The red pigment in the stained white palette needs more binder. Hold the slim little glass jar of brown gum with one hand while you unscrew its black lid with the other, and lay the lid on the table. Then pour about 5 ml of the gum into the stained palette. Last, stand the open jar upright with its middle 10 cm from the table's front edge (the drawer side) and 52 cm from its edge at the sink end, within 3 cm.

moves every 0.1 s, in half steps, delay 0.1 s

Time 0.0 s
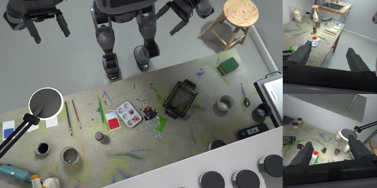C571 R431674354546528416427458446094e370721408 L532713396427533440438504578094e597756457

hold
R503514493503500499500
R507534481505502498500
R514562465510502497500
R519588452514504497500
R522602442517504496500
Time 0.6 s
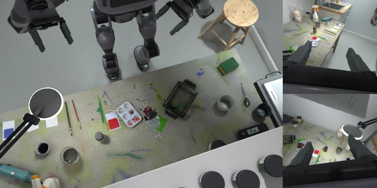C571 R433681350546530416426461445094e372726407 L532713397427533440438504578094e597756457

R522604442517504496500
R522604442517506496500
R522604442515506495500
R522604442516504493500
R522604442517504494500e532544502
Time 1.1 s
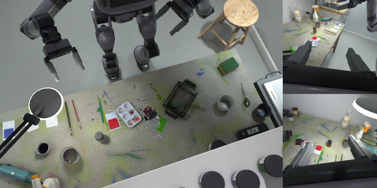C571 R439712333544542420422474444094e378740409 L532713397427533440438504578094e597756457

R522604442517506496500e536540497
R522604442517506496500e536536495
R522604444517504496500e537534493
R522602442515504495500
R522602442515504495500
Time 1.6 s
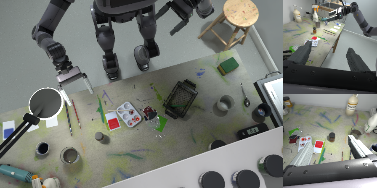C571 R445740318543552426418487444094e387751408 L531713397427533440438504578094e597756457

R522602442517506496500
R521596446515506495500
R519584452513504494500
R513568460510504495500
R510550469508502497500
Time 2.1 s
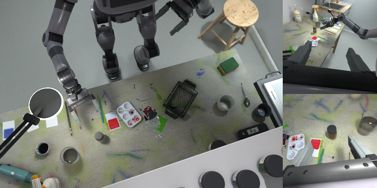C571 R451765304542560432416498446094e398756404 L532713396427533440438504578094e597756457

R505530481504502500500
hold
hold
hold
hold
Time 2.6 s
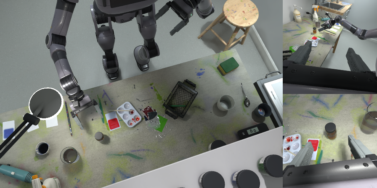C571 R452771301542561433415500447094e402757401 L532713397427533440438504578094e597756457

hold
R498500499
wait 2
R501500498501500498486
R504508489497500497500
R511518478491500495500
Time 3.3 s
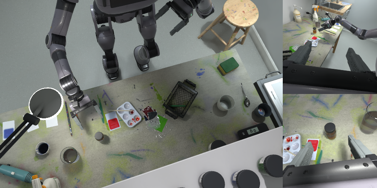C571 R452771301542561433415500447094e402756401 L532713397427533440438504578094e597756457

R519532467485500490500
R523540457481500488500
R524544454479500488500
R524542454479500488500
R522538461485500490500
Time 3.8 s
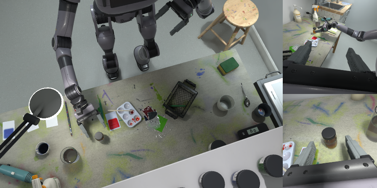C571 R457781291547546425415500447080e409759401 L532713396427533440438504578094e597756457

R517530468490500494500
R513522477493500497500
R508516484
R505508491
hold
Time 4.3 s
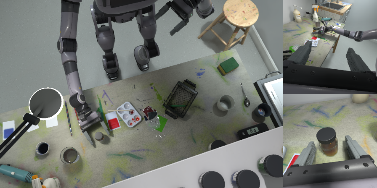C571 R461787284549539422415500447080e417758396 L532713396427533440438504578094e597756457

hold
R500500500500500500460
R500500500502500501460
R500500500502500501460
R500498500500500500500
hold
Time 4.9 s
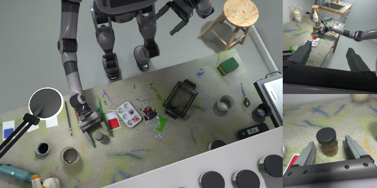C571 R461787284549539422415500447075e417757396 L532713396427533440438504578094e597756457

R500500500500500500460
R500500500500500500490
R500500500500500500490
R500500500500500500490
hold
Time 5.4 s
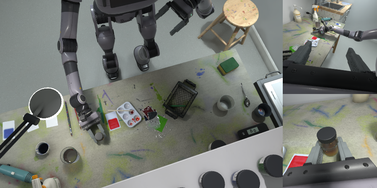C571 R461787284549539422415500447041e417757396 L532713396427533440438504578094e597756457

hold
hold
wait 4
R500502500
hold
hold
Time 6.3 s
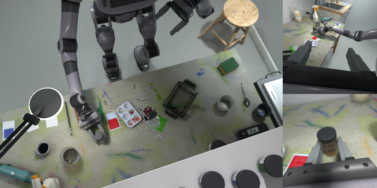C571 R461787284549539422415500447040e417757396 L532713397427533440438504578094e597756457

R506478507 L495508492503500493460
R511454515 L490516481506502485500
R524430533497496501500e486514520 L484524470511504476500
R538426556497490503500 L480532464514504469500
R554446577495484507500 L478536462515504467500
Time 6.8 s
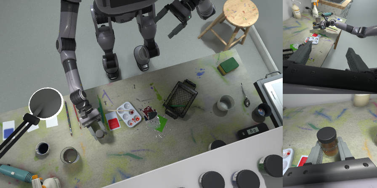C571 R463781286549539422415500447040e415759398 L530715394429540442439506579093e598752452

R565476592492478510500 L478534462513506466500
R573496599491474512500 L480534462513506466500
R573502599491474512500 L481534460516504465500
R572502601491472512500 L481534460516504465500
R572504601491472512500 L480532462513504466500
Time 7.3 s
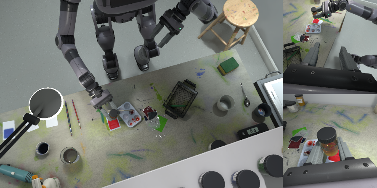C571 R480772310560539430428488432040e411766408 L524725382444569454447513584054e594740436

R572504601490472513500 L480532462513506466500
R574504604490472513500 L479532460515506467500e465448452
R572502603491474512500 L479538460515504467500e467446457
R569504600494474510500 L479546460512504468500
R562502588494476510500 L480556462509504476500
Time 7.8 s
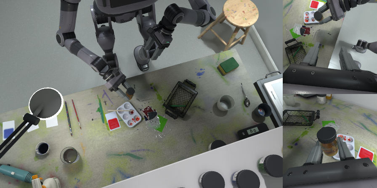C571 R499772337570542442448475418040e410770416 L519735372467588467456516588054e585727423

R551502573494480510500 L480564464507502483500
R538502556495484507500 L482562474504500491500
R527502541497488503500 L486554482
R515500523499494502500 L490542487
L495530492
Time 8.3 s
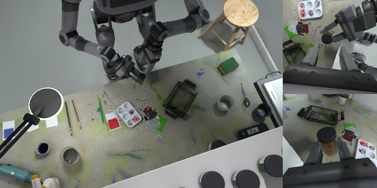C571 R511773355576544453465467412040e413772419 L514750364480594473460517590054e577727419

L497516497
hold
hold
hold
L500512494501502503496
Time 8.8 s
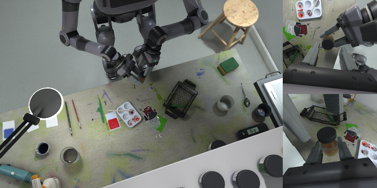C571 R512773356576545453465467412040e413772419 L513754363479594473460517590054e576729420

L499526487503502503500
L499536485503500503500
L497536486501500503500
R500500500 L497528490
L496518494
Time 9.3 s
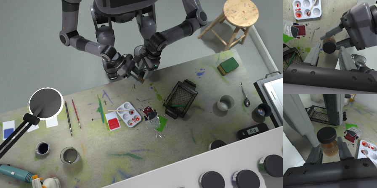C571 R512773356576545453465467412040e413772419 L513761360477594475460515590050e575732420

hold
L498502499
hold
L500500500500500500460
L500500500500500500460
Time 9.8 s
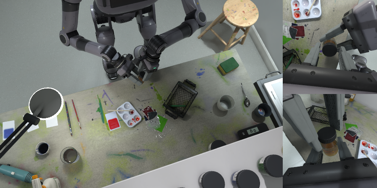C571 R512773356576545453465467412040e413772419 L512763359477594475460515590050e575732420

L500500500500500500460
hold
L500500500500500500463
hold
hold
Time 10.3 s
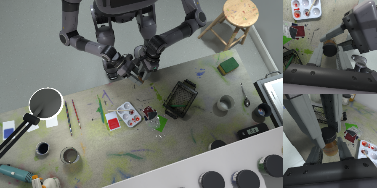C571 R512773356576545453465467412040e413772419 L512763359477594475460515590037e575732420

hold
L500500500510458513500
L500498500522414526500e485524505
R500500500498502499500 L500498500527392530500
L500500500527390530500
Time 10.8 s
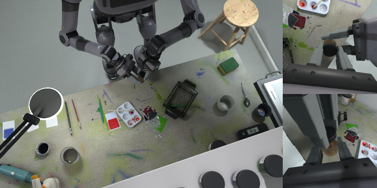C571 R512773356576545454466467412040e413772418 L512763359477594475428501569037e573735421

R500500500 L500500500527392530500
L500498500527392530500e474528507
L500498500527392530500
L500500500527392530500
L500500500527394530500e488510504
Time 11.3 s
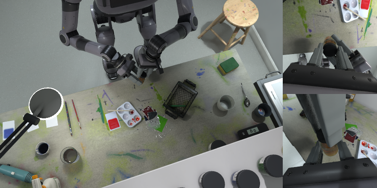C571 R512773356576545453465467412040e413772419 L512763359477594474408470475037e568742423

L500500500527394530500e498500499
L500498500527392530500e501498498
L500498500526400527512e501498498
L500498500517436517500
hold
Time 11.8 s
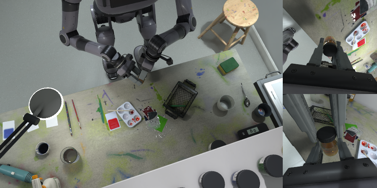C571 R512773356576545453465467412040e413772419 L512763359477594474475469408037e566743423

hold
hold
hold
L500500500498506499500
L500500500489542489500
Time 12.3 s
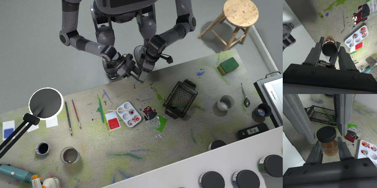C571 R512773356576545453465467412040e413772419 L512763359477594474479470407049e566743423

L500500500479584477500
L500500500475604471500
L500502500473606470500
L500500500473606470500
L500500500473608470500
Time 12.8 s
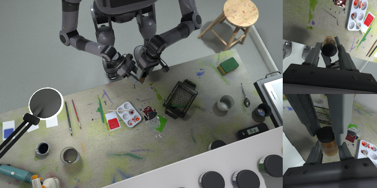C571 R512773356576545453465467412040e413772419 L512763359477594474415468458049e571738421

L500500500475608471500
L502500501475608471500
L500500500474608473500
L499500502472606472500e511484498
L500500500472606472500
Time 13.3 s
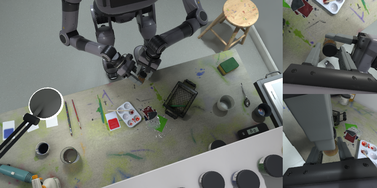C571 R512773356576545453465467412040e413772419 L512763359477594475416494554049e576730420

L500500500474600473500
L500500500485564483500
L499500502494524493500
hold
L500500500500500500460
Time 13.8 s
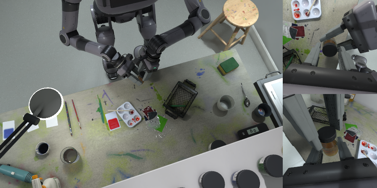C571 R512773356576545453465467412040e413772419 L512763359477594474460515591049e578727420

L500500500500500500460
L500500500500500500460
hold
L500500500502500501490
L500500500502500501490
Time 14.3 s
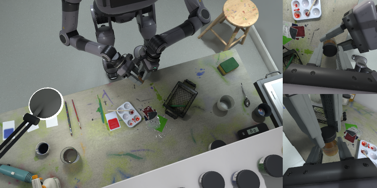C571 R512773356576545453465467412040e413772419 L512763359477594474460515591037e578727420

L500500500502492501490
L500500500511456511500
L500500500521418523500
L500500500525398529500
L500498500527392530500e485526505
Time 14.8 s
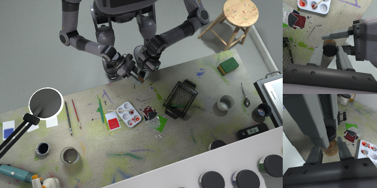C571 R512773356576545453465467412040e413772419 L512763359477594475434504575037e577728420

L500498500528392528500
L500500500527392530500
L500500500527392530500
L500500500527394530500
R500500500 L500498500527394530500
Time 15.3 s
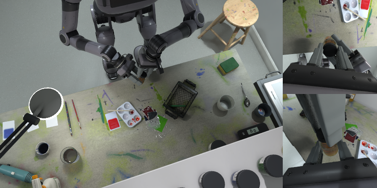C571 R512773356576545453465467412040e413772419 L512763359477594474408470475037e573735421

L500498500529392531500e474528505
L500498500529392531500
L500498500528398528500
L500496500520422521500
L502496501512450513500
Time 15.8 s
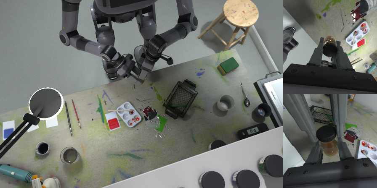C571 R512773356576545453465467412040e413772419 L513762359477594475477470407037e567741423

L502496501506476507500
hold
hold
L499496502500500500500
L501490503e510492497
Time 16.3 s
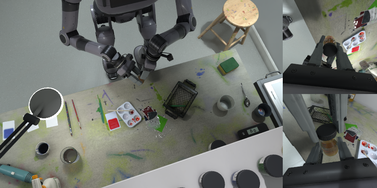C571 R512773356576545453465467412040e413772419 L513762359477594475494473404037e566743423

L504482506e517482494
L508476507e517482494
L506474507
R499500497500498500500 L506478507
R494500483499494504500 L509486505501506496500
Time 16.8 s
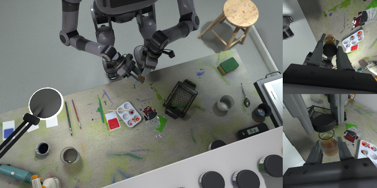C571 R512773356576545453465467412040e413772419 L514756361477594475494473404037e569739422

R488502465498488510500 L513496505502516494500
R479504443495482518500 L521504508504528489500e523474496
R471506426494476521500 L530506512507538483500e533460493
R465506418493474523500 L538506513510548480500e535450492
R463506417493474523500 L541506516510554480500e533446491
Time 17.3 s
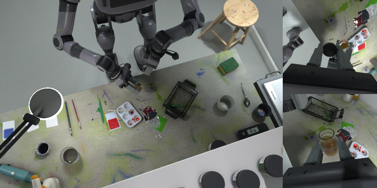C571 R507774342576553463484460410040e409763406 L519756363481597483469478407037e573734420

R463506417491478524500 L545508515511554478500e530448494
R465510418488480525500 L546514514509554478500e525452497
R466516421484486526500 L543532510511554478500e515470499
R471516426477492525500 L539554504510548480500
R474518439476496523500 L525580497505530487500
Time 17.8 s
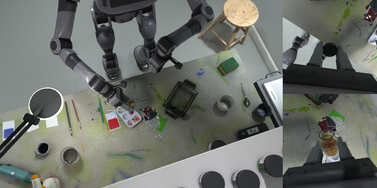C571 R498777321569566470510450414040e412750391 L531761366496600498426496433037e580722419

R480514452480498518500 L508598490502514494500
R486512464484500513500 L499600487
R490508477488502508500 L497590486
R494504487494502504500 L498572489
L498556493
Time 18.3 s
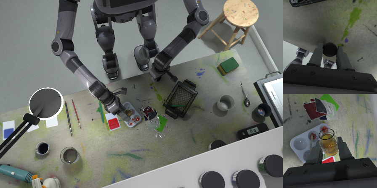C571 R494781311560569460518440422040e415747388 L533785364500600501420501441037e577730420

L498534495
L499520497
hold
R500500500
hold
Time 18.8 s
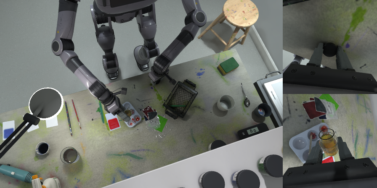C571 R493781311560569460518439422040e415747388 L533791363500600500420500441037e575733421

hold
hold
hold
hold
L500500500
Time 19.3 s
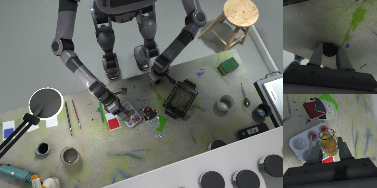C571 R493781311560569460518440422040e415747388 L533791363500600500420500441037e575733421

hold
hold
hold
L500502500500500500514
hold
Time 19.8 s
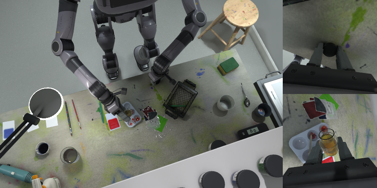C571 R493781310560569460518440422040e415747388 L533791363500600500420500441037e575733421

hold
hold
hold
hold
L501496498
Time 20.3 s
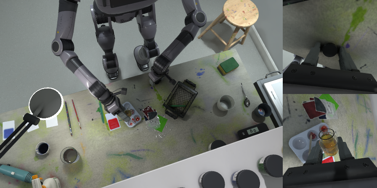C571 R493781310560569460518440422040e415747388 L533791363500600500420500441051e575733421

L501478498
L502454501496502499500
L511434504481510493500
L523428507467520485500
L531438510458526482500
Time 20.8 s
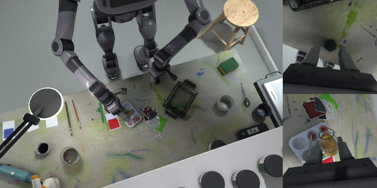C571 R493781310560569460518440422040e415747388 L534781363504600491417498445051e579729421

L531450510456528481500
L529460509454528480500
L527462508454528480500
L522466509460526482500
L519470507467520485500
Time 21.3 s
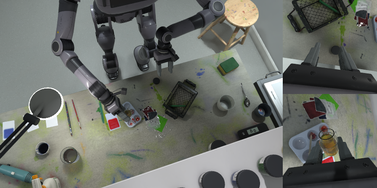C571 R493781310560569460518440422040e415747388 L542768365513585450405496469051e595724429

L515478506475516488500
L509484504482512491500
L506492502
hold
L501500498500500500500
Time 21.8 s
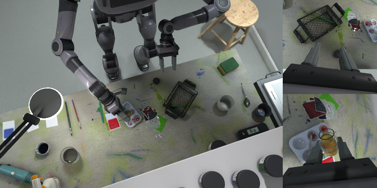C571 R493781310560569460518440422040e415747388 L545764367513574435402500480051e602723434

hold
L500500500
hold
hold
hold
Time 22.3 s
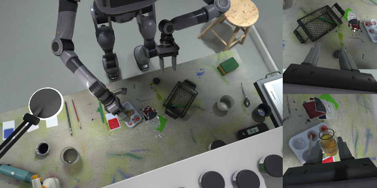C571 R493781310560569460518440422040e415747388 L545764366513574434402500480051e602723434

hold
hold
hold
R501502492492498505500
R501506486485498511500
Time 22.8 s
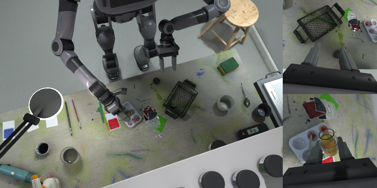C571 R493781310560569460518439423040e415747388 L545764366513574435402500480051e602723434

R501506487482498514500
R498504495482500514500
R498502499482500514500
R500502500484500513500
R501502498484500513500
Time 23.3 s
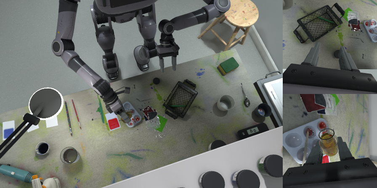C571 R493782308551569449528430434040e415747388 L545764366513574435402500480051e602723434

R498502499487500512500
R500500500491500507500
hold
R500500500
hold
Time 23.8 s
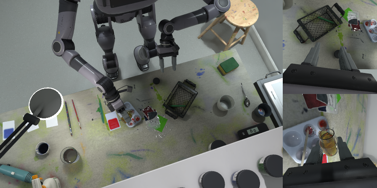C571 R493782308546568443533427440040e415748388 L545764366513574435402500480051e602723434

hold
hold
hold
hold
hold
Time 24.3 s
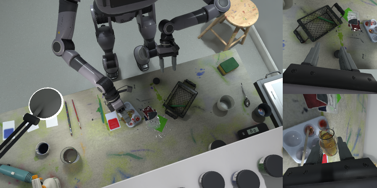C571 R493782308546568443533427439040e415748388 L545764366513574435402500480051e602723434

hold
hold
hold
hold
hold
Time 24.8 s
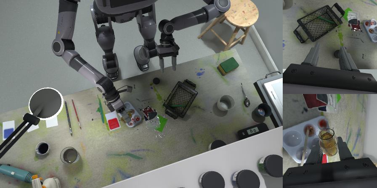C571 R493782308546568443533427439040e415748388 L545764366513574435402500480051e602723434

hold
hold
hold
hold
R500500500499500502500
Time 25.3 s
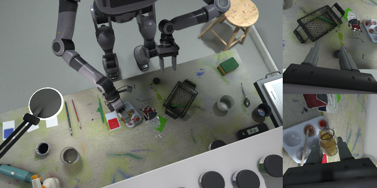C571 R493782308546568443533427439040e415748388 L545764366513574435402500480051e602723434

hold
hold
hold
hold
hold
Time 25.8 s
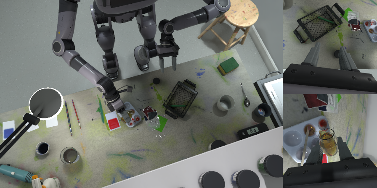C571 R493783308546568443533428440040e415748388 L545764366513574435402500480051e602723434

hold
hold
hold
hold
hold
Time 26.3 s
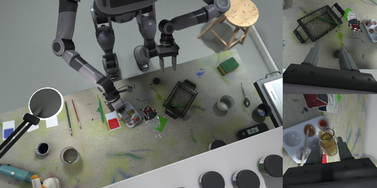C571 R493782308546568443533428440040e415748388 L545764366513574435402500480051e602723434

hold
hold
hold
hold
hold
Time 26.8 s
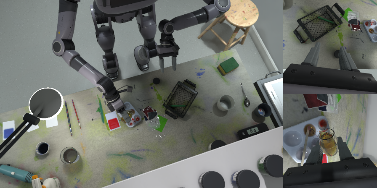C571 R493782308546568443533428440040e415748388 L545764366513574435402500480051e602723434

hold
hold
hold
hold
hold
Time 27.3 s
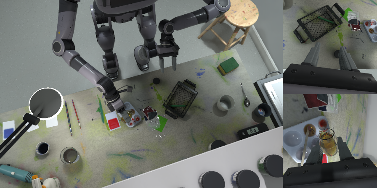C571 R493782308546568443533428440040e415748388 L545764366513574435402500480051e602723434

hold
R500498500513500490500
R501498503522500481500
R501498503522500481500
R501500503517500485500
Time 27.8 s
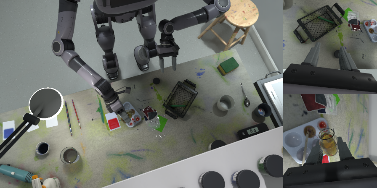C571 R493782308552570450527431432040e415747388 L545764366513574435402500480051e602723434

hold
R500500500503500497500
hold
R500498500
hold
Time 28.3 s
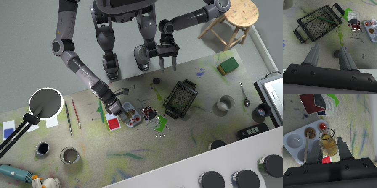C571 R493782308555570454524434428040e415747388 L545764366513574435402500480051e602723434

hold
R500500500
hold
hold
hold
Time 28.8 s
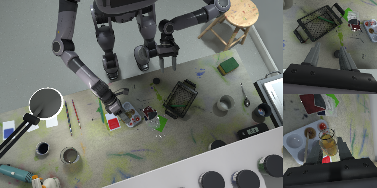C571 R493782308555570454524434428040e415747387 L545764366513574435402500480051e602723434

hold
hold
hold
hold
hold
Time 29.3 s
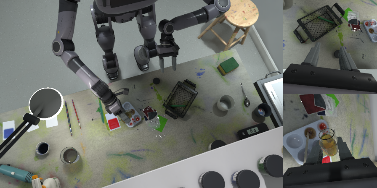C571 R493782308555570454524434428040e415747387 L545764366513574435402500480051e602723434

hold
hold
hold
hold
hold
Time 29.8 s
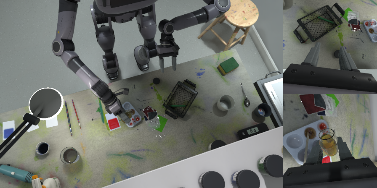C571 R493782308555570454524434428040e415747387 L545764366513574435402500480051e602723434

hold
hold
hold
hold
R497496501502504494500
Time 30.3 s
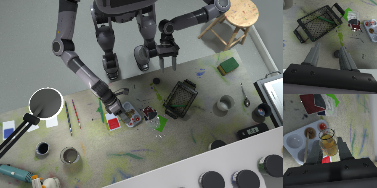C571 R493782308555570454524434428040e415747387 L545764366513574435402500480051e602723434

R493490502504510489500
R490484505507518481500
R487480506508522475500
R484480507508524473500
R483480506510524474500
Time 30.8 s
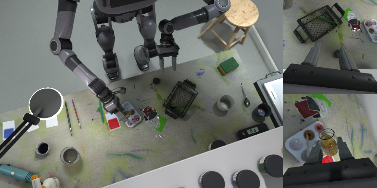C571 R491779309559563450503436423040e412749390 L545764366513574435402500480051e602723434

R478484507510524474500
R473488509508524473500
R464494514508524473500
R459496516510524474500
R454500519510524474500
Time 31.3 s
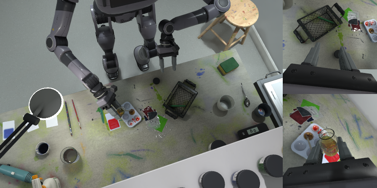C571 R485776311560555442474445421040e405754397 L545764366513574435402500480051e602723434

R452504518508524473500
R452506520508524473500
R452504520510524474500
R452504518510524474500
R452504518510524474500
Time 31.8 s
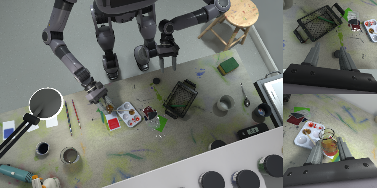C571 R471776317558545432443464427040e396760410 L545764366513574435402500480051e602723434

R452504520508524473500
R450504519508524473500
R450506517510524474500
R450508517510522474500
R452514518508522475500
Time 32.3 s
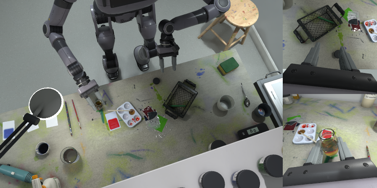C571 R457778322552538423421486440040e393765424 L545764366513574435402500480051e602723434

R457522516508520479500
R475534510505514487500
R489542502502506494500
R497534501
R500520500
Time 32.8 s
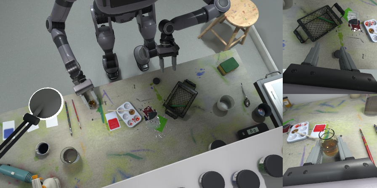C571 R450786325547535419414500450040e394769435 L545764366513574435402500480051e602723434

R500508500
hold
hold
hold
hold
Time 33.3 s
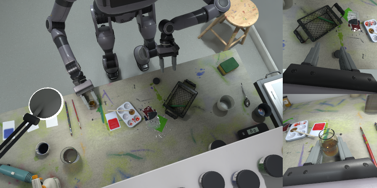C571 R450787325547535419414500450040e394769435 L545764366513574434402500480051e602723434

hold
R500500500500500500500
hold
hold
hold
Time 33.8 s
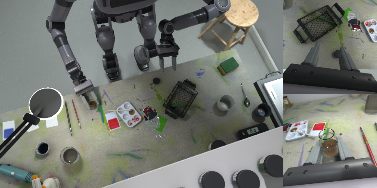C571 R450787325547535419414500450040e394769435 L545764366513574435402500480051e602723434

R500500500500500500526
hold
hold
hold
hold
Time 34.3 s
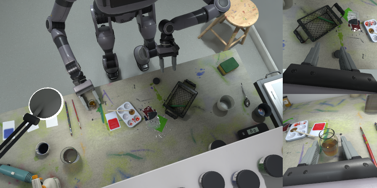C571 R450787325547535419414500450067e394769435 L545764366513574435402500480051e602723434

hold
R499498504
R492486516
R482470530504500501500
R475450542510500506500
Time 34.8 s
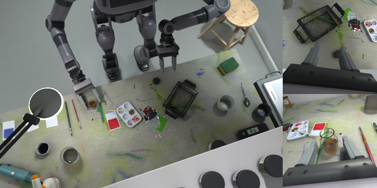C571 R448785327547535419414500450066e393769436 L545764366513574435402500480051e602723434

R472438549519500512500
R474442544527500515500
R480452535530500518500
R484462526528500517500
R487468523523500513500
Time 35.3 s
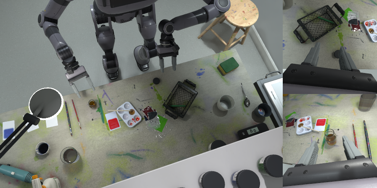C571 R442771338542556428414500450066e385764437 L545764366513574435402500480051e602723434

R489476517518500509500
R493484512512500507500
R496492505507500505500
hold
hold
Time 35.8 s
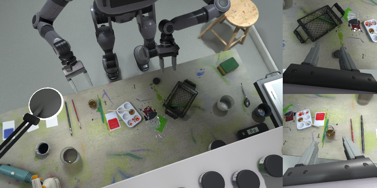C571 R440766341537567436414500450066e381758430 L545764366513574435402500480051e602723434

hold
hold
hold
hold
hold
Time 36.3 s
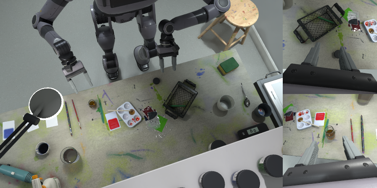C571 R440766341538567436414500450066e381758430 L545764366513574435402500480051e602723434

hold
hold
hold
hold
hold
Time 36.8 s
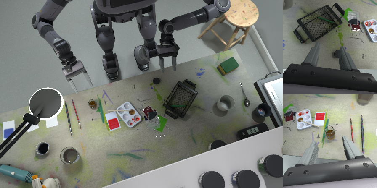C571 R440766341538567436414500450066e381758430 L545764366513574435402500480051e602723434

hold
hold
hold
hold
hold
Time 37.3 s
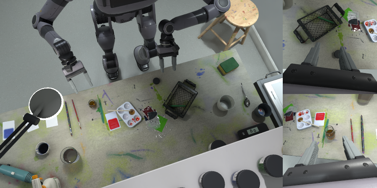C571 R440766341538567436414500450066e381758430 L545764366513574435402500480051e602723434

done
